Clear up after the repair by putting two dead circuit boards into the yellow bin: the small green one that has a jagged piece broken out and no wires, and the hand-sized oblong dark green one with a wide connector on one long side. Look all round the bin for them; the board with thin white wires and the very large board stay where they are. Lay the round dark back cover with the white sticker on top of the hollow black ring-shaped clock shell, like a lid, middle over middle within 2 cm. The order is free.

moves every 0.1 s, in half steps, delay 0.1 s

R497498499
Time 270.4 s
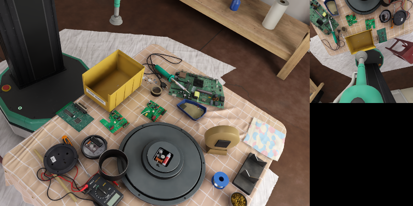C552 R491651445500600500425500434040e439532478

R497502499
R498512501e500514500
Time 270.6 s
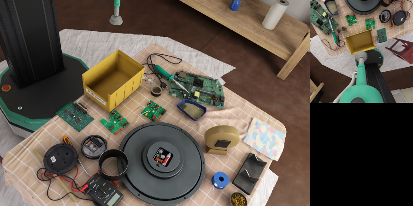C552 R491651445500600500425500434040e439532478

R498526501e500528500
R496536502e500538500
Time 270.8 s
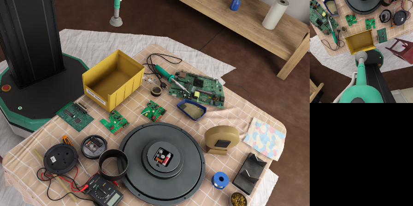C552 R491655445500600500425500434040e439535478

R497544499e502542499
R497552499e505546497
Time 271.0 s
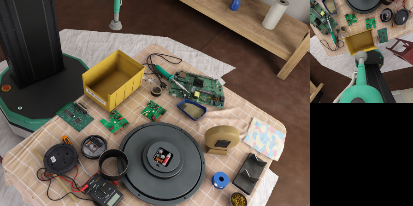C552 R491661445500600500425500434040e439540478

R497546499e504544498
R497540499e500540500
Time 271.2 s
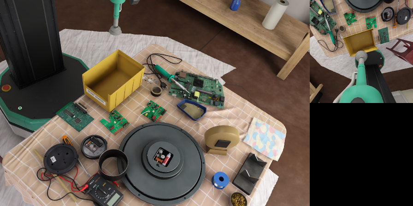C552 R491665445499600500425500434040e439545477

R497538499e500540500
R498536501e498540501
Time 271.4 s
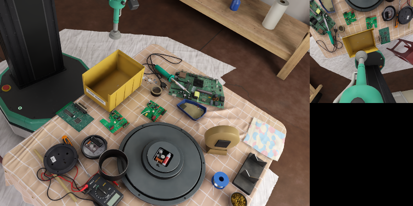C552 R491670445500600500425500434040e439549477

R500540500e500542500
R500540500e500542500
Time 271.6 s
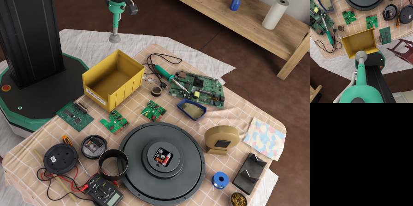C552 R491674445500600500425500434040e439554477

R497540499e500542500
R497536499e498540501
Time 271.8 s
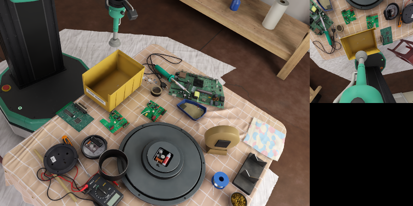C552 R491679445500600500425500434040e439559477

R497538499e498540501
R497538499e500540500
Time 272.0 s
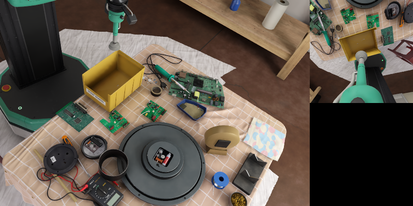C552 R491683445500600500425500434040e439563477

R498540501e500540500
R498536501e498540501
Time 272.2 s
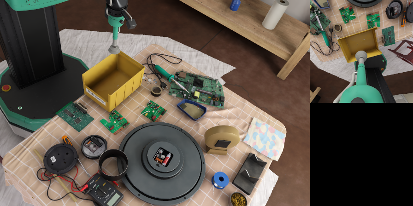C552 R491687445500600500425500434040e439567477

R498528501e495538503
R499514498e495522503
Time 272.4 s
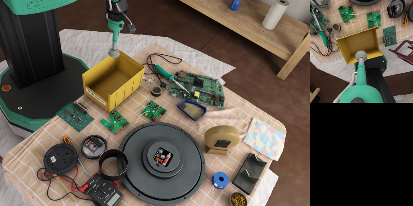C552 R491691445500600500425500434040e439572478

hold
hold
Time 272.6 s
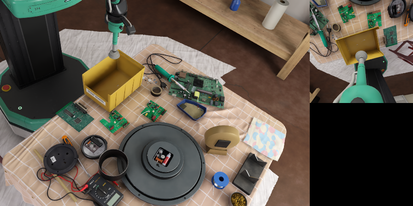C552 R491691445500600500425500434040e438572478

hold
hold
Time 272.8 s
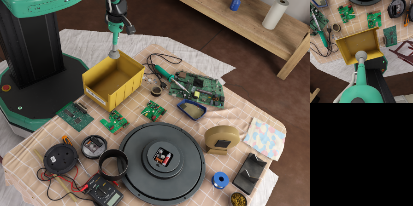C552 R491691445500600500425500434040e439572478

hold
R501504481
R510510459
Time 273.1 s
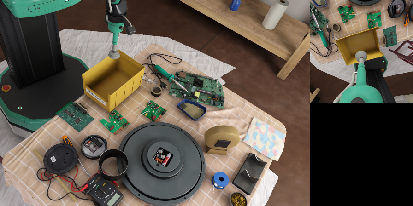C552 R491692444500600500425500434040e439573477

R518520431
R523528415
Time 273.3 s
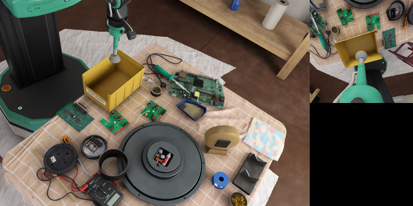C552 R493694437500600500424500434040e442576473

R524538405
R525546403
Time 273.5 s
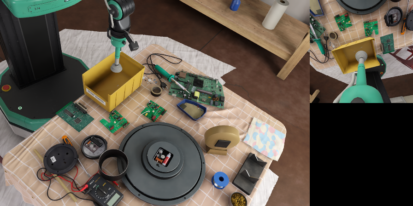C552 R497699424499600501424500434040e446582466

R523556408
R523564415
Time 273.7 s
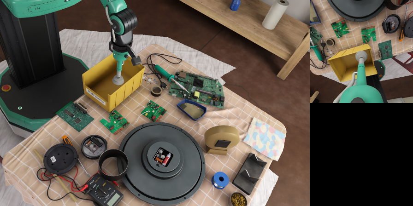C552 R499704416499600501424500434040e450590459

R518576429
R514584442
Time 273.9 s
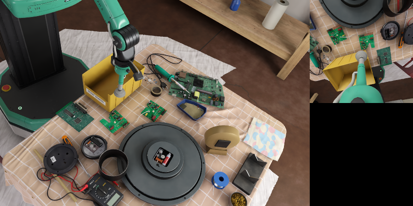C552 R501712408499600501424500434040e453599453

R510584459
R506576474
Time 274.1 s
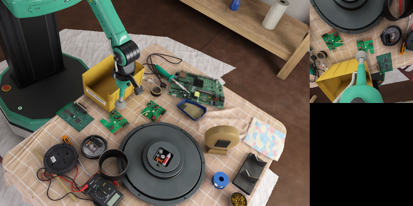C552 R502721403499600501425500434040e456608449

R502558487
R500540496
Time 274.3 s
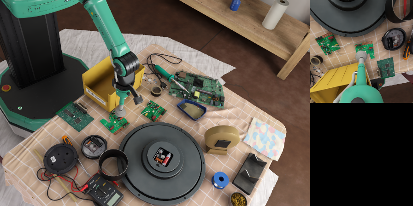C552 R503728402499600501425500434040e457614448

R497520499
R498506501499500498500
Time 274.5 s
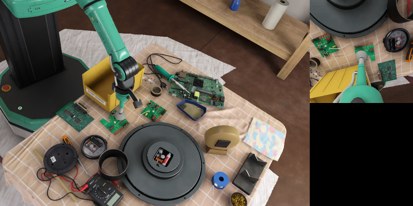C552 R503731401499600500425500434040e457616447

hold
hold
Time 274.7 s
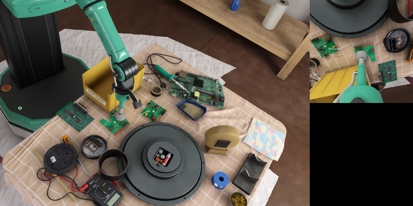C552 R503731402500600500425500434040e457616447

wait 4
R497496499
hold
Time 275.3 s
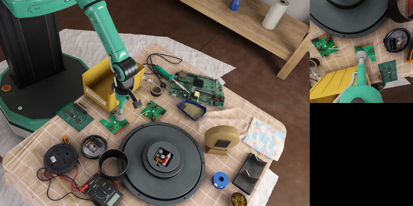C552 R503731402500600500425500434040e457616447

hold
hold
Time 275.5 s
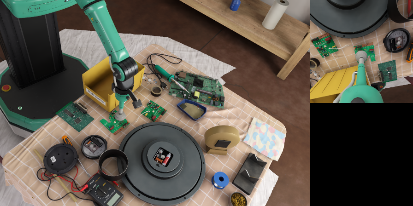C552 R503731402500600500425500434040e457616447

R498516501
R498534501500500500460
R498538501
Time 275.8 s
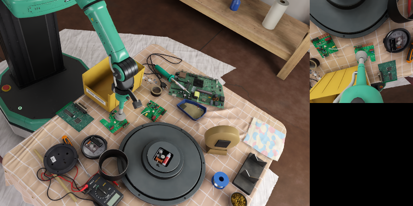C552 R503734402500600500425500434040e457619447

R500530500
R498524501
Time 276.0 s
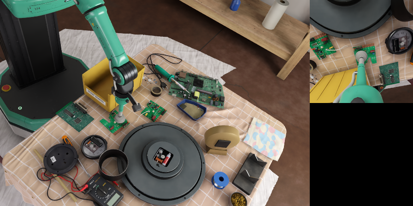C552 R503738402500600500425500434000e458621446

R496520502
R498510501
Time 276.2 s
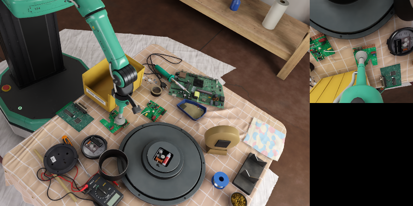C552 R503740402500600500425500434000e458623446

hold
hold
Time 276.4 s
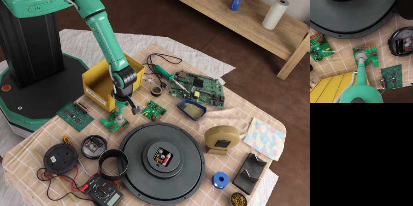C552 R503741402500600500425500434000e458624446

hold
R500484496
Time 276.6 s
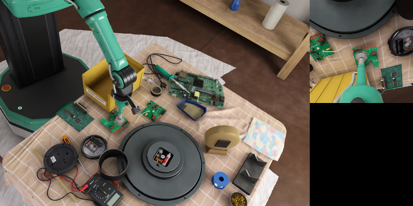C552 R503741402500600500425500434000e458624446

R500460491
R502428487
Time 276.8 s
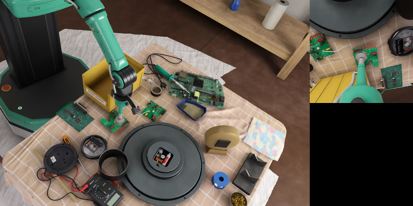C552 R503739402500600500425500434000e458621446

R503408485
R503396485500498500500
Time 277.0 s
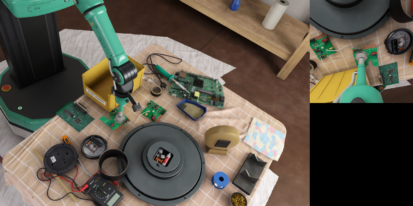C552 R503730400500600500425500434000e456615447

R502396492500496500500
R502406521500496500500
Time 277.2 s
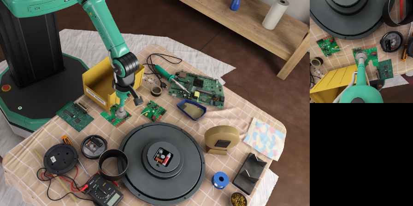C552 R503719399501600499425500434000e455608448

R500424555501496502500
R497454583501496502500
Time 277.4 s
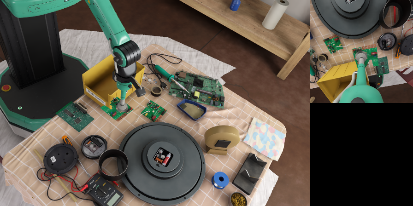C552 R504709402501600499426500432000e453600453

R497480599503496501500
R496498607503496501500
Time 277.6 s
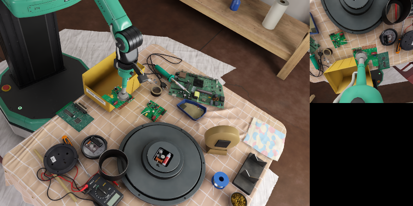C552 R503705415501600499428500431000e452593459

R496500607503496501500
R496500607503496501500
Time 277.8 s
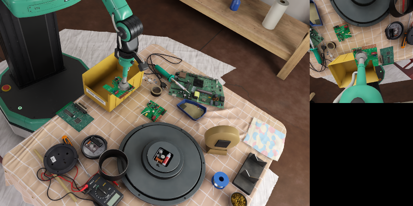C552 R503705424500600499428500430000e452588465

R495500605503496501500
R496502593
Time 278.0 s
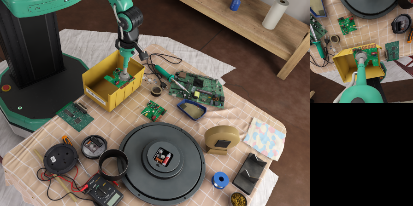C552 R503705436500600500429500429000e451585471

R496502577
R498500556500498500500
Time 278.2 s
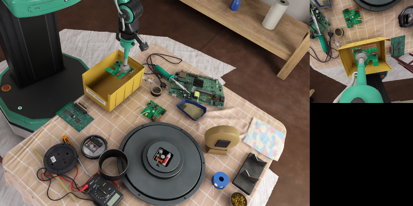C552 R502705446500600500430500429000e451582475

R498500538
R499500519
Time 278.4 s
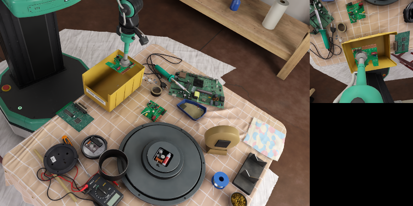C552 R502705452500600499431499428000e450581478

R500500504503500501500
R500500500
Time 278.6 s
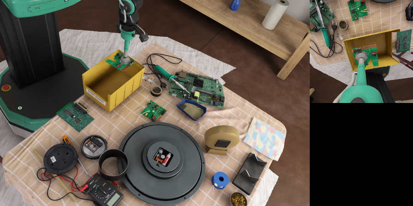C552 R502705453500600499431500428000e450581478

hold
hold
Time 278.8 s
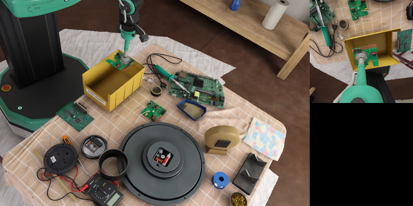C552 R502705454500600500431500428000e450581478

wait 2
R500500496
R502500495
hold
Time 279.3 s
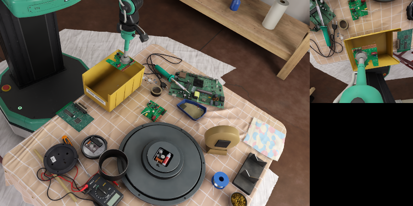C552 R502705453500600500431500428000e450581478

hold
R499502498
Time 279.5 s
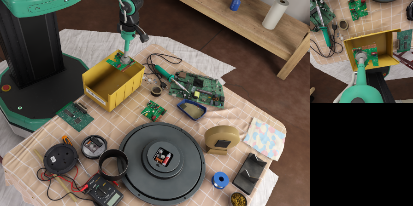C552 R502705453500600500431500428000e450581477

hold
R499504498
R499520498
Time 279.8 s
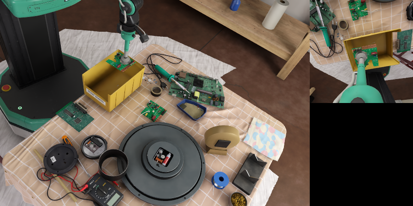C552 R502705453500600500431500428000e451582477

R499542498500502500500
R501572497
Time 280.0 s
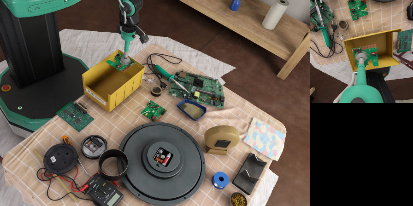C552 R502708453500600500430500428000e453584477

R502592499499504498500
R500598500
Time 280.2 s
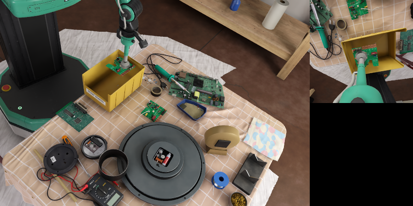C552 R502717453499600500430500429000e457590475

R499590498
R499574498
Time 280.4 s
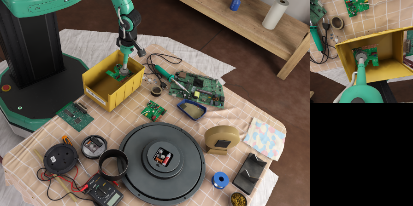C552 R502727453500600500429500430000e461596473

R499554498
R499538498
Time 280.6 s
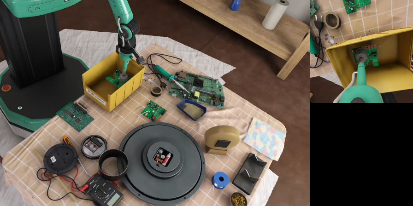C552 R502735453500600500429500430000e463601472

R499528498500500500530
R499514498
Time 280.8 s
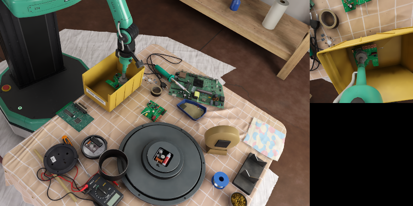C552 R502739453500600500429500430000e464603471

hold
hold
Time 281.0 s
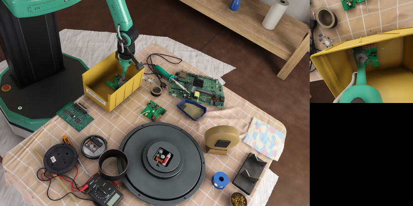C552 R502740453500600500429500430040e464604471

hold
R498498501
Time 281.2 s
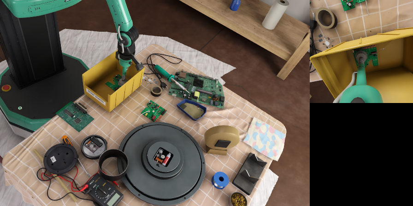C552 R502740453500600500429500430040e464604471

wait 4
R498496501
hold
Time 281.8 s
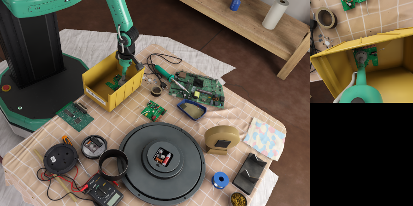C552 R502740453500600500429500430040e464604471

hold
R498498501
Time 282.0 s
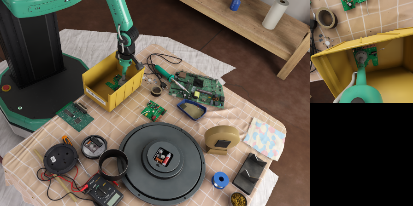C552 R502740453500600500429500430040e464603471

hold
R498494501
R497480499
R493462495
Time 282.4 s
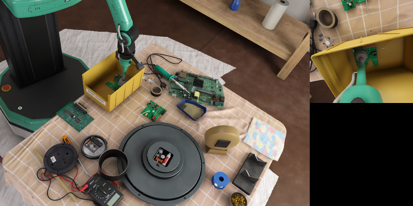C552 R502739453500600500429500430040e464602472

R481442481
R468432465
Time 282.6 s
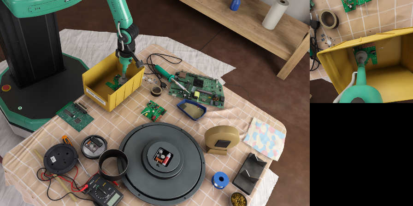C552 R501734452500600500429500430040e461597471

R451442447
R439460433
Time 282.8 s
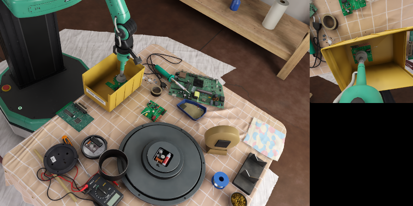C552 R498727448501600500429500430040e455592469

R432478425
R431488422
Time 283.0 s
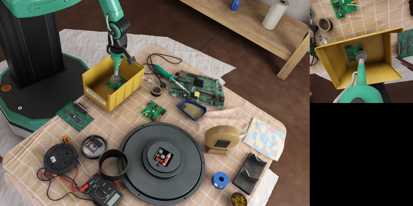C552 R491723440501600500429501430040e451590465

R431496422
R431498422
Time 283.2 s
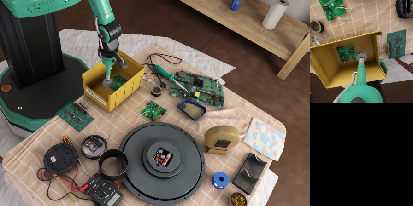C552 R483722432501600500429501430040e446589461

R429500422
R432502423
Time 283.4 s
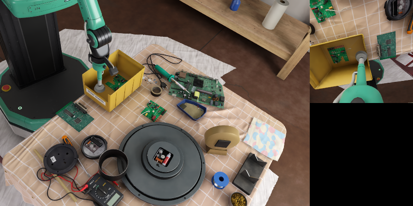C552 R476723423500600501429501430040e442590456

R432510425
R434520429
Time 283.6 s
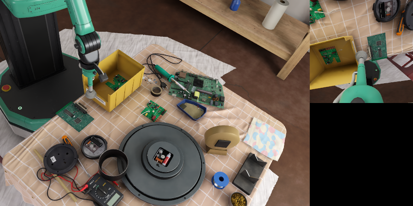C552 R468723415501600500429501430040e438591451

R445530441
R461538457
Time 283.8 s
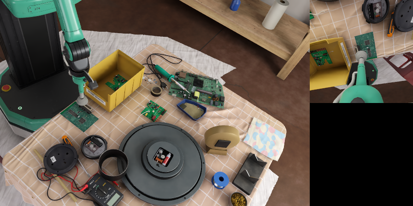C552 R461726407500600501429501430040e436595447

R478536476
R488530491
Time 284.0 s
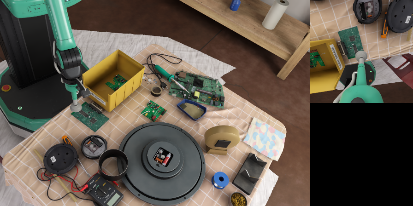C552 R458730403500600501429501430040e435598444

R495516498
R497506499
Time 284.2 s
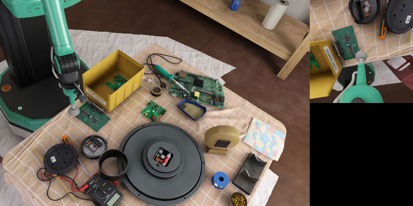C552 R457733403500600500429500430040e435600443

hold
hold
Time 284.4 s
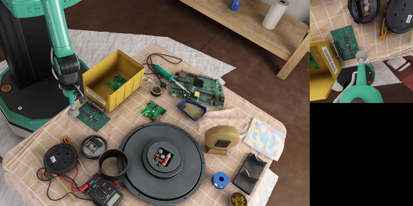C552 R457734402500600500429500430040e435600443

hold
R515498503
R534498504
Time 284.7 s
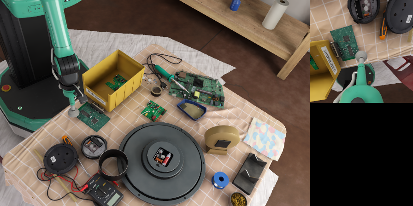C552 R457734403500600500429500430040e436600443

R554500507
R565502511
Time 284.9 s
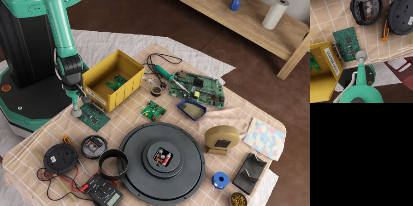C552 R462734403500600500429500430040e439601444

R558510510
R542520507499500498460
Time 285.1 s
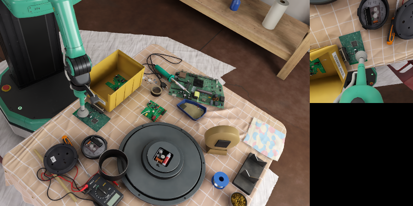C552 R470734404500600500429500430040e443604445

R522524504
R507524501
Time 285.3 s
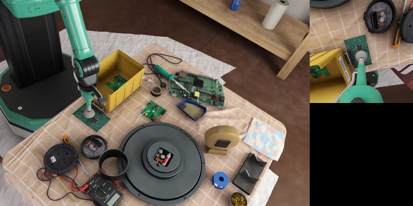C552 R474737405500600500429500430040e445606444

R500520500
R497518499
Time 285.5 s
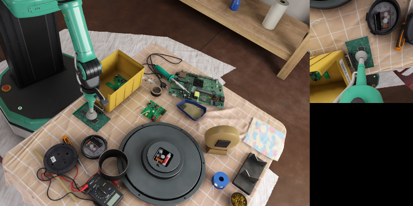C552 R474740405500600500429500430000e445608444

R497508499
hold
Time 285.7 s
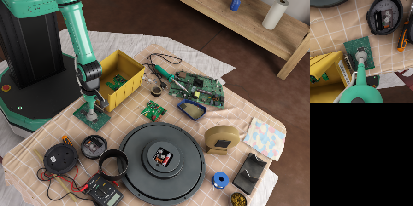C552 R474740405500600499429499430000e446609443

hold
hold
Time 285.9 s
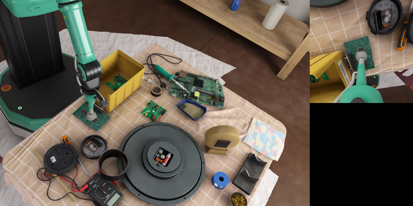C552 R474740405500600499429499430000e446609444

R498486496
R496462493501498497500
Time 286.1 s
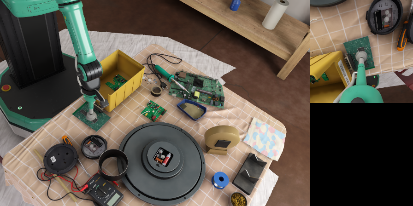C552 R474740405499600500429499430000e446608444

R495436487501490497500
R495426487502480499500
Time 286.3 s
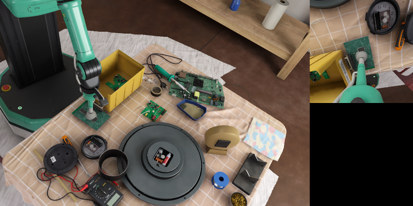C552 R473735404500600500430500429000e444604445

R495430487500472500500
R496442488500464500500
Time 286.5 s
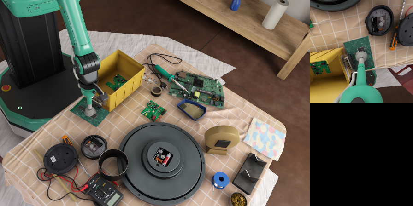C552 R473727403500600500436500423000e442599446

R497448490501462502500
R497450490503462501500
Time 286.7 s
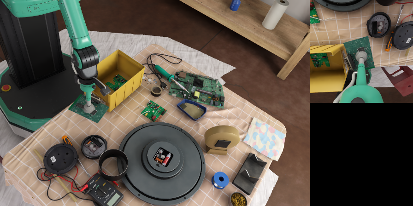C552 R472721402500600499448500415000e440595448

R497450490502462499500
R497450495501462497500
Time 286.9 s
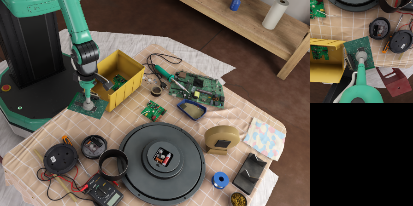C552 R472715401500600500461500408000e439592449

R504454507500462500500
R510460519500462500500
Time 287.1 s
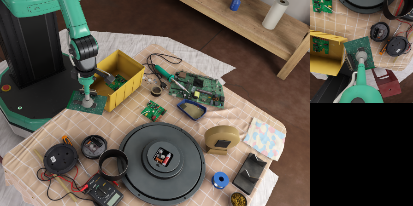C552 R472709401500600500478500403000e438589451

R517474532502460499500
R521488539502460499500
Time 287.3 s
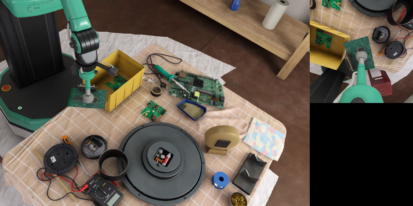C552 R473706404500600499489499401000e438586454

R523498542502462499500
R522500545502462499500
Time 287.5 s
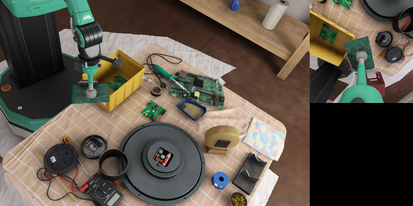C552 R476705408500600500504500400000e439585457

R522500545502462499500
R522500545502462499500
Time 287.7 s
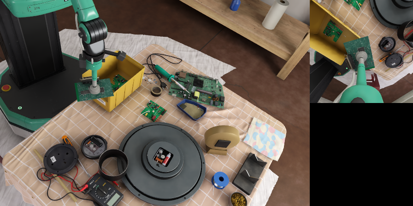C552 R478705414500600500518500402000e440584459

R524500544502462499500
R524502544502462499500
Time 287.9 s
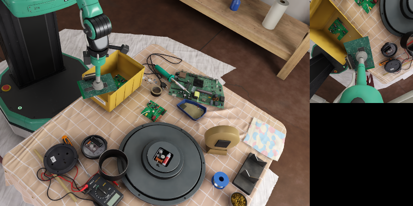C552 R480705419500600500532500405000e441583462

R521502543504462498500
R520502546504462498500
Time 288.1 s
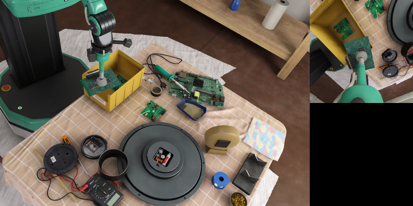C552 R483705423500600500545500411000e442582464

R524500549502464499500
R527500551502468499500
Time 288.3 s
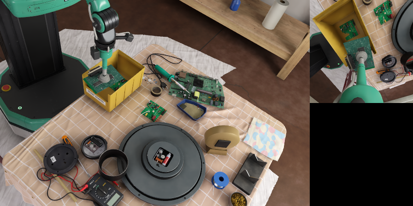C552 R485705429500600500558500418000e443581467

R524500544502478499500
R518500533502488499500
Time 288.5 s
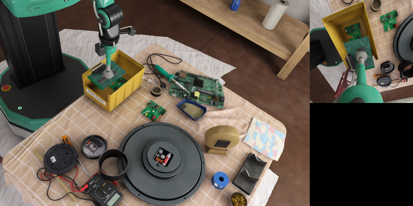C552 R488705434500600500566500425000e444581469

R509500518
R503500505
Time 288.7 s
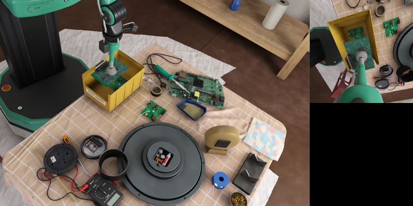C552 R490705438500600500569500427000e444581471

hold
hold
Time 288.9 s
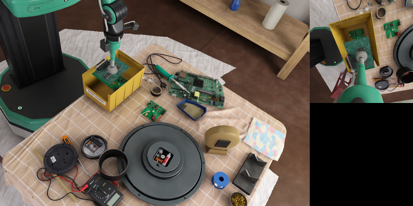C552 R490705438501600500569500427000e444581471

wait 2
R501502497
hold
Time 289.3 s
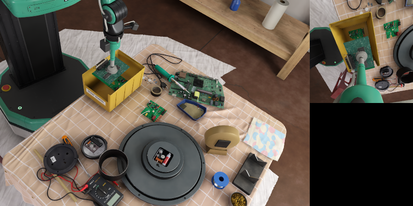C552 R490705438501600500569500427000e444581470

R501502497
hold
hold
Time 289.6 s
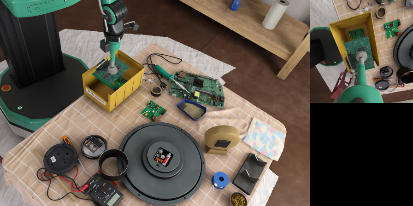C552 R490705438501600500568500427000e444581470

R502520499
R502544499
R503570501500502500500
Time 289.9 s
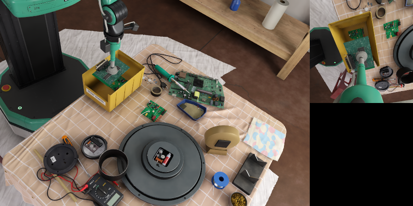C552 R490708438500600500568500427000e446583469

R503586501500502500500
R502592499
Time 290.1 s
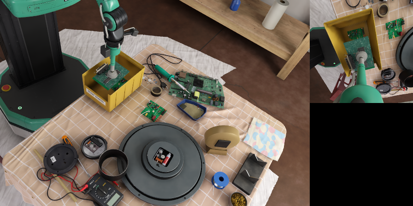C552 R491716438500600500568500427000e450589467

R502586499
R500568500
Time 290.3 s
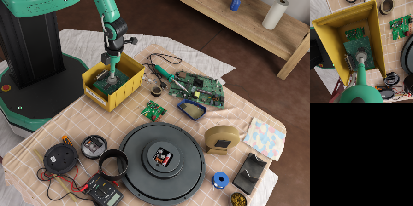C552 R491726438499600500568501427000e454595464

R500550500
R501536497
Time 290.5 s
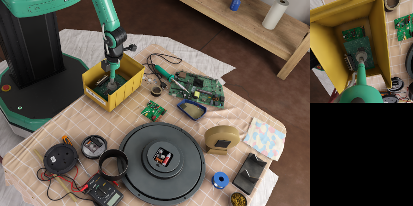C552 R491733439500600500568500426000e456599463

R499528498500500500530
R499516498
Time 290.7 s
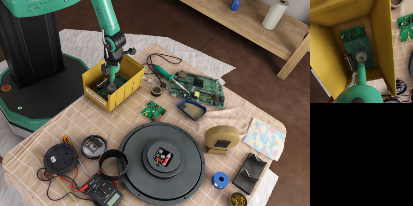C552 R491737438500600500568500426000e457601462

hold
hold
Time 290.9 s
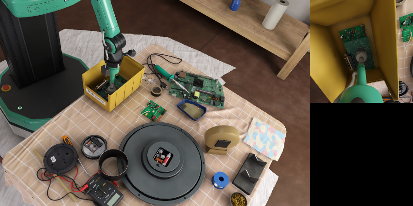C552 R491738438500600500568500426040e457602462

hold
hold
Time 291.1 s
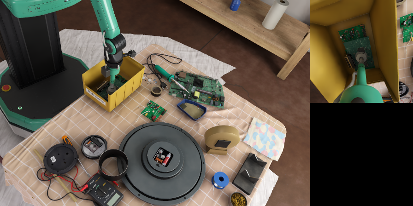C552 R491738438500600500568500427040e457602462

hold
hold
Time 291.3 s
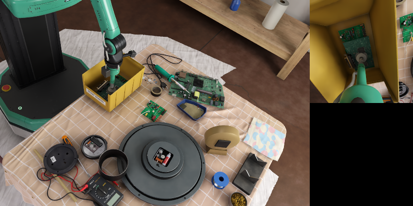C552 R491738438500600500568500426040e457602462

R498496501
R496496502
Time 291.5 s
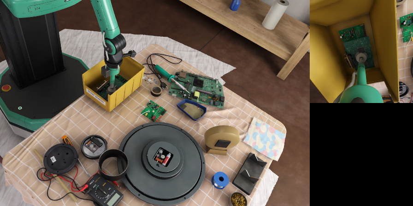C552 R491738438500600500568500426040e457601462

hold
R498498501
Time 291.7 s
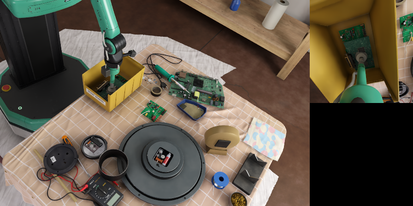C552 R491738438500600500568500426040e457601462

hold
hold
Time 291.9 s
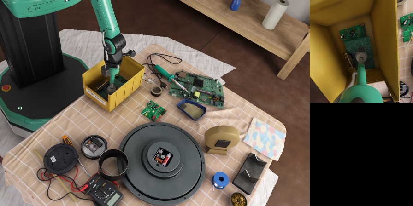C552 R491738438500600500568500426040e457601462

R496478497
R494456492
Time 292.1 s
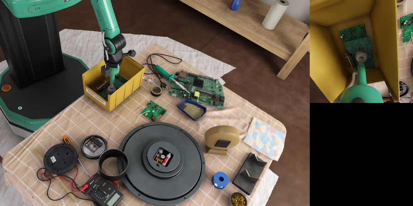C552 R491736438500600500568500426040e456600463

R486438469
R473434446
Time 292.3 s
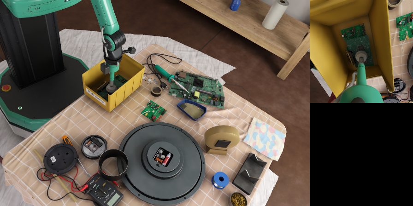C552 R489730436500600500568500426040e453596463

R464446424
R454466411500500500500
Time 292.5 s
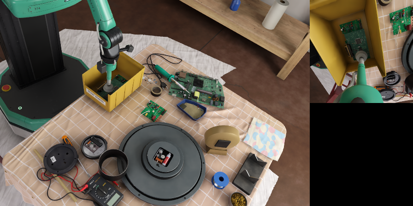C552 R486724428500600500568500426040e449592460

R452484403
R453494400498500501500
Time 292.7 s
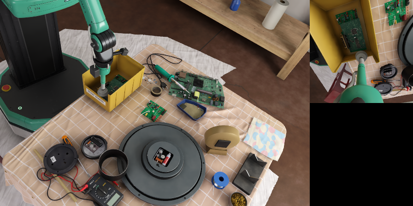C552 R481722417501600500568500426040e445593455

R451498401
R451498401497500499500
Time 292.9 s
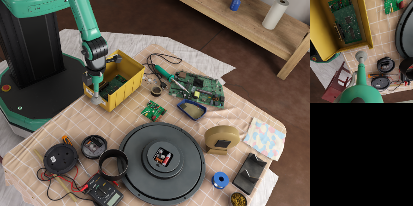C552 R476722406500600500568500426040e442595450

R451498401
R453498400
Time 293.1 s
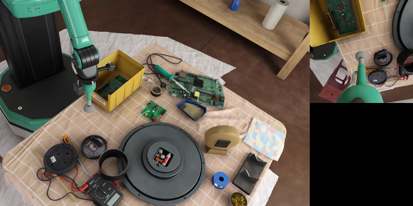C552 R470722396501600500568499426040e439598445

R451500401496500500500
R451500401
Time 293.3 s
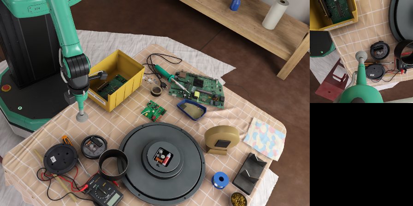C552 R465722385501600499568499426040e436602440

R452502403
R453506405
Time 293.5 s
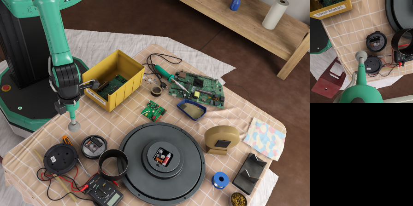C552 R460722374501600499568498426040e433608435

R460516417
R468522433
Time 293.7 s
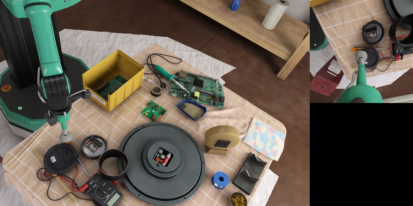C552 R456724364501600499568498426040e431615430

R479526457
R489526476
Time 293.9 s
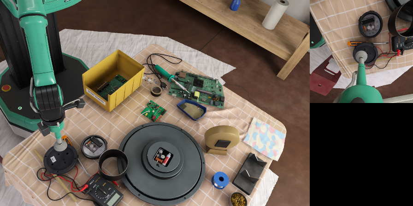C552 R453727359501600499568498426040e429622427

R495518491
hold
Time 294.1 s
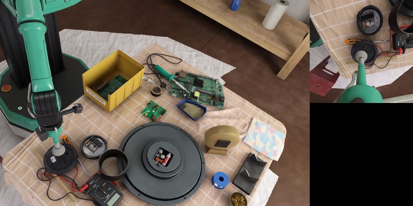C552 R452729358501600499568498426040e429625427

hold
hold
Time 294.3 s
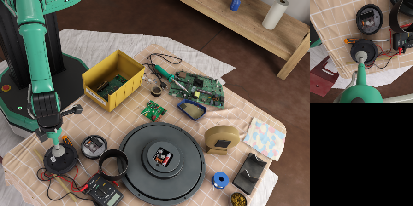C552 R453729358501600498568498426040e429625427

hold
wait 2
R501498502
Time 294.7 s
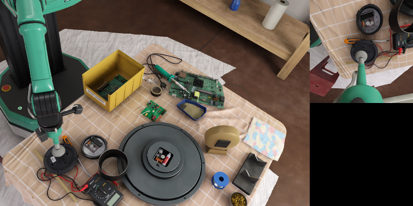C552 R453729358501600498568498426040e429625427

hold
hold
hold
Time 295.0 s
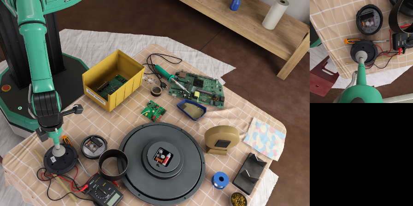C552 R453729358501600498568498426040e429625427

R501512502
R502524504500500500460
R500526504
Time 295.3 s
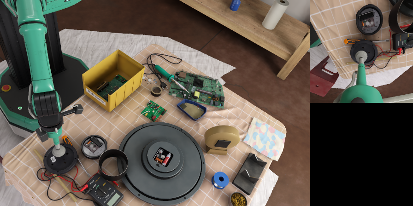C552 R453731358501600498568498426040e430627426

R499520503
R501516502500500500500
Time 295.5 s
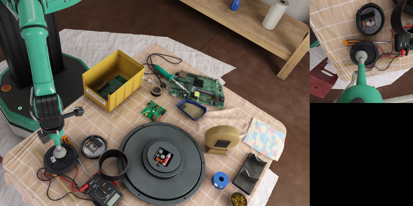C552 R453734358501600498568498426000e430628426

R500514500
R498510501
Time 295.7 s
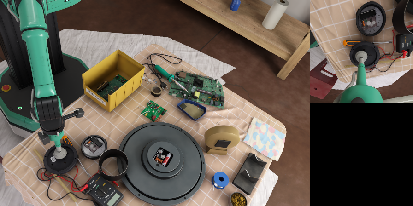C552 R453736358500600498568498426000e430630426

hold
hold
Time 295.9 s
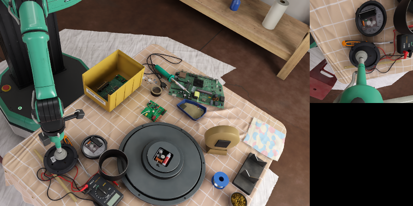C552 R453737358500600498568498426000e430631426

R500498500
hold
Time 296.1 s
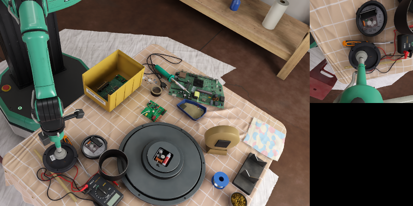C552 R453736359501600498568498426000e430631426

hold
R504484495
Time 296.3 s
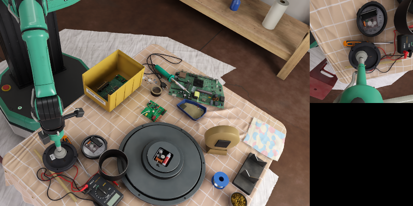C552 R453736359501600498568498426000e430631426

R512458496499500498500
R535436493495498496500
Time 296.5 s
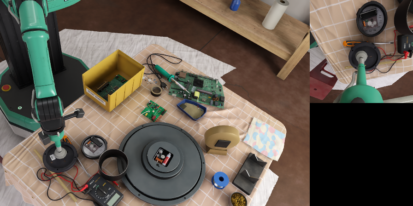C552 R454733358501600497568498426000e430628427

R560432493493494495500
R585440489487492493500
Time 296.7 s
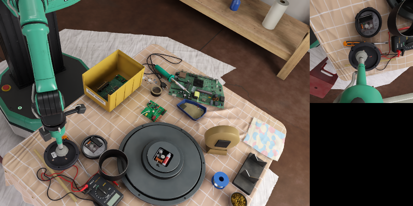C552 R458726358503600495568495427000e432623428

R600456487485492490500
R608472485483492489500
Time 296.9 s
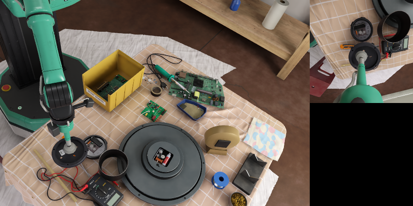C552 R468720357506599490571489430000e436621430

R608482485484492491500
R601492484486494491500
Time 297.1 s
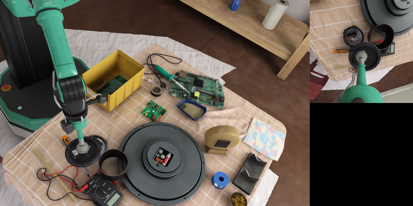C552 R483717356510598483572481434000e441623432

R587494485488494491500
R565500490492496493500
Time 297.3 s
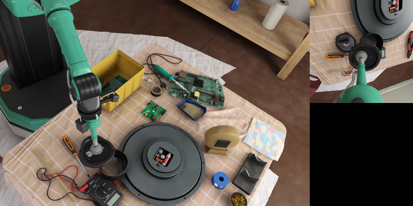C552 R490716355513597480573477436000e444627433

R545500491
R524502494
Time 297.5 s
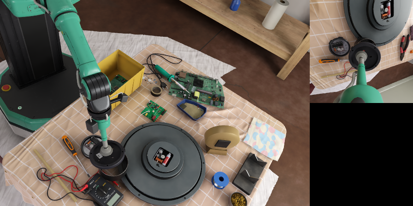C552 R496716354515596477573474437000e446631434

R510502493
hold
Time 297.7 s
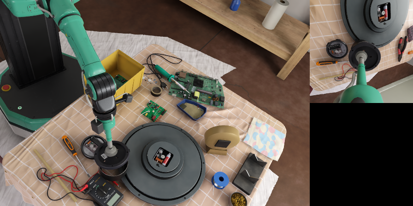C552 R498716354515596477573474437000e447632434

hold
hold
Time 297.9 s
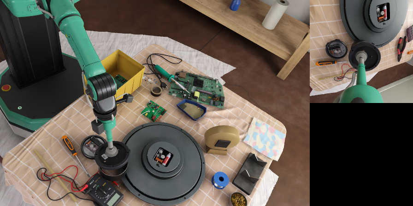C552 R498716354515596477573474437000e447633433

hold
R502504495
R502506492
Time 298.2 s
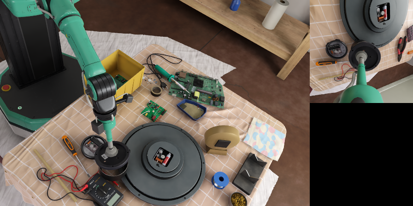C552 R498716354515596477573474437000e447633433

hold
R502502492
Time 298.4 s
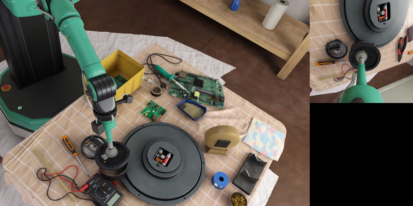C552 R499716353515596477573474437000e447634433

hold
hold
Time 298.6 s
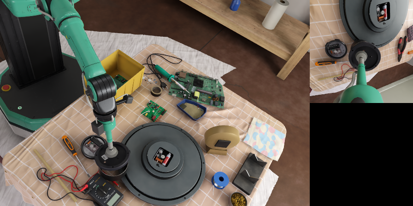C552 R498716353515596477573474437000e447635433

R504514491
R508526489497500499500
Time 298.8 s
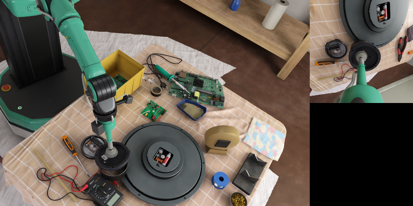C552 R499717353515596477573474437000e447636433

R508530489
R508522489497498499530
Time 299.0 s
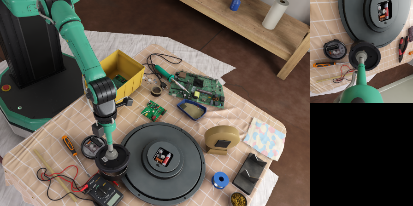C552 R499720352515596476573473438000e447639433

R505516493
R505506493499500498500
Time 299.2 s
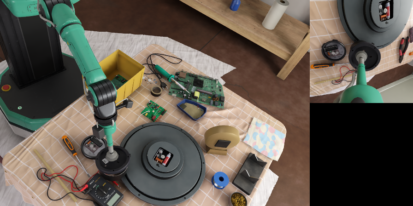C552 R500722352516596476574472438040e447640433

hold
hold
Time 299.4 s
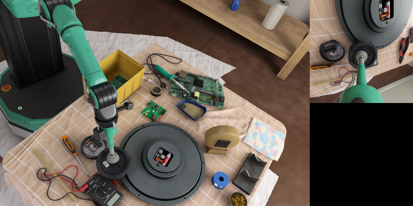C552 R500723351516596476573472438040e447638433

hold
R496496502
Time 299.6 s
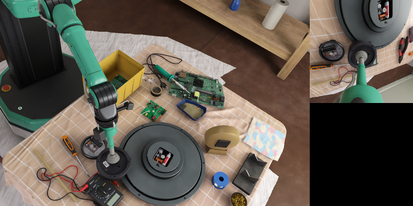C552 R500722351516596475573472438040e447638433

hold
hold
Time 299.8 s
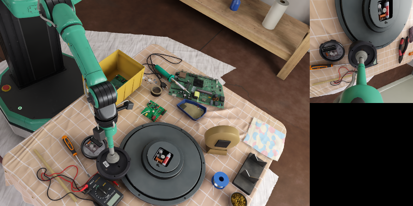C552 R500722351516596475573472438040e447638433

hold
hold
R496478505
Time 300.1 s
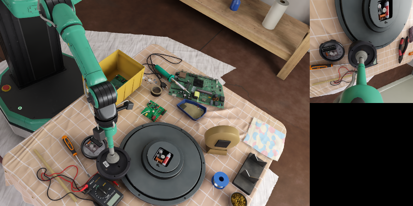C552 R500722351516596475573472438040e447638433

R492454511
R485434522
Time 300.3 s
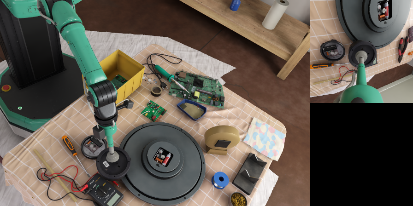C552 R500717352516595475573471438040e447631434

R475432534
R472430540
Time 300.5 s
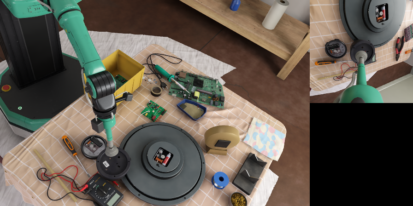C552 R497710355516595475573471438040e445618436

R468436547
R468444547
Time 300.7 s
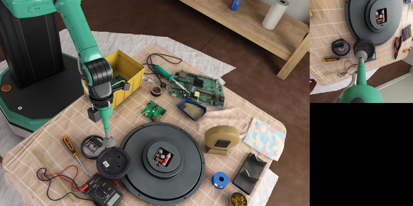C552 R494703360516595475573471438040e443607440

R474458537
R485474522
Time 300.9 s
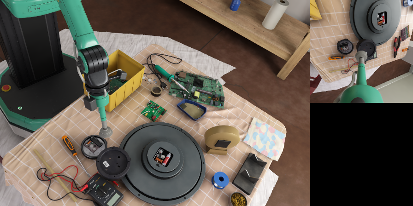C552 R491698365516595475573471438040e441600443

R491488509
hold
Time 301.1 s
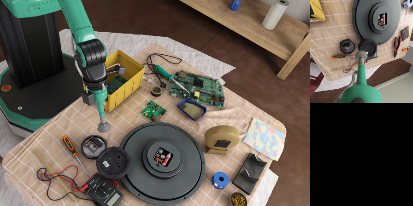C552 R491697366516595475573471438040e440598444

hold
hold
hold
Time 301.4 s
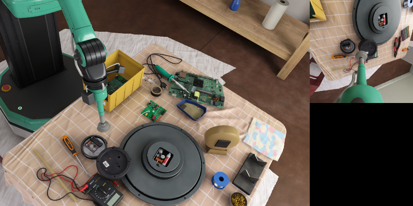C552 R490697366516596475573472438040e440598444

R498496501
R497496504
R496494505
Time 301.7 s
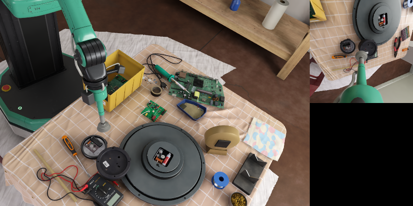C552 R490697366516596475573472438040e440598444

hold
hold
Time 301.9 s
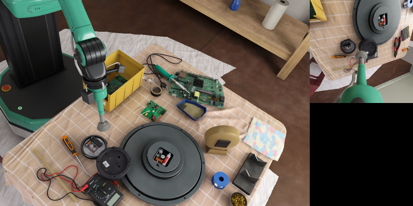C552 R490697366516596475573472438040e440597444

hold
hold
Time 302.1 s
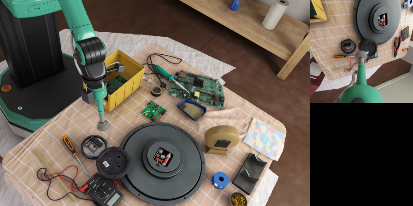C552 R490697366516596475573472438040e440597444

R498498501
hold
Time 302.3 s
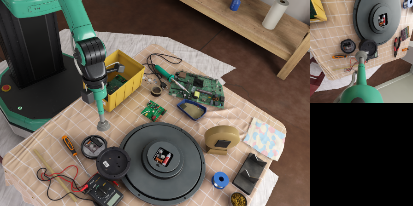C552 R490697366516596475573472438040e440597444

hold
hold
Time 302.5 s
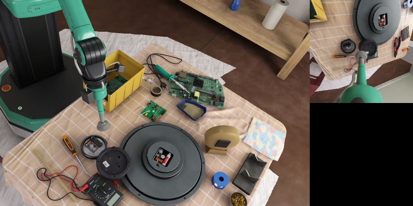C552 R490697366516596475573472438040e440597444

hold
hold
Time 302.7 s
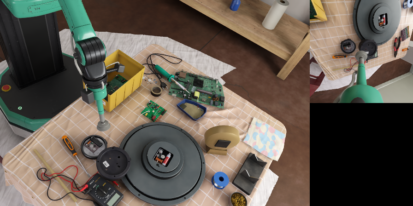C552 R490697366516596475573472438040e440597444

done
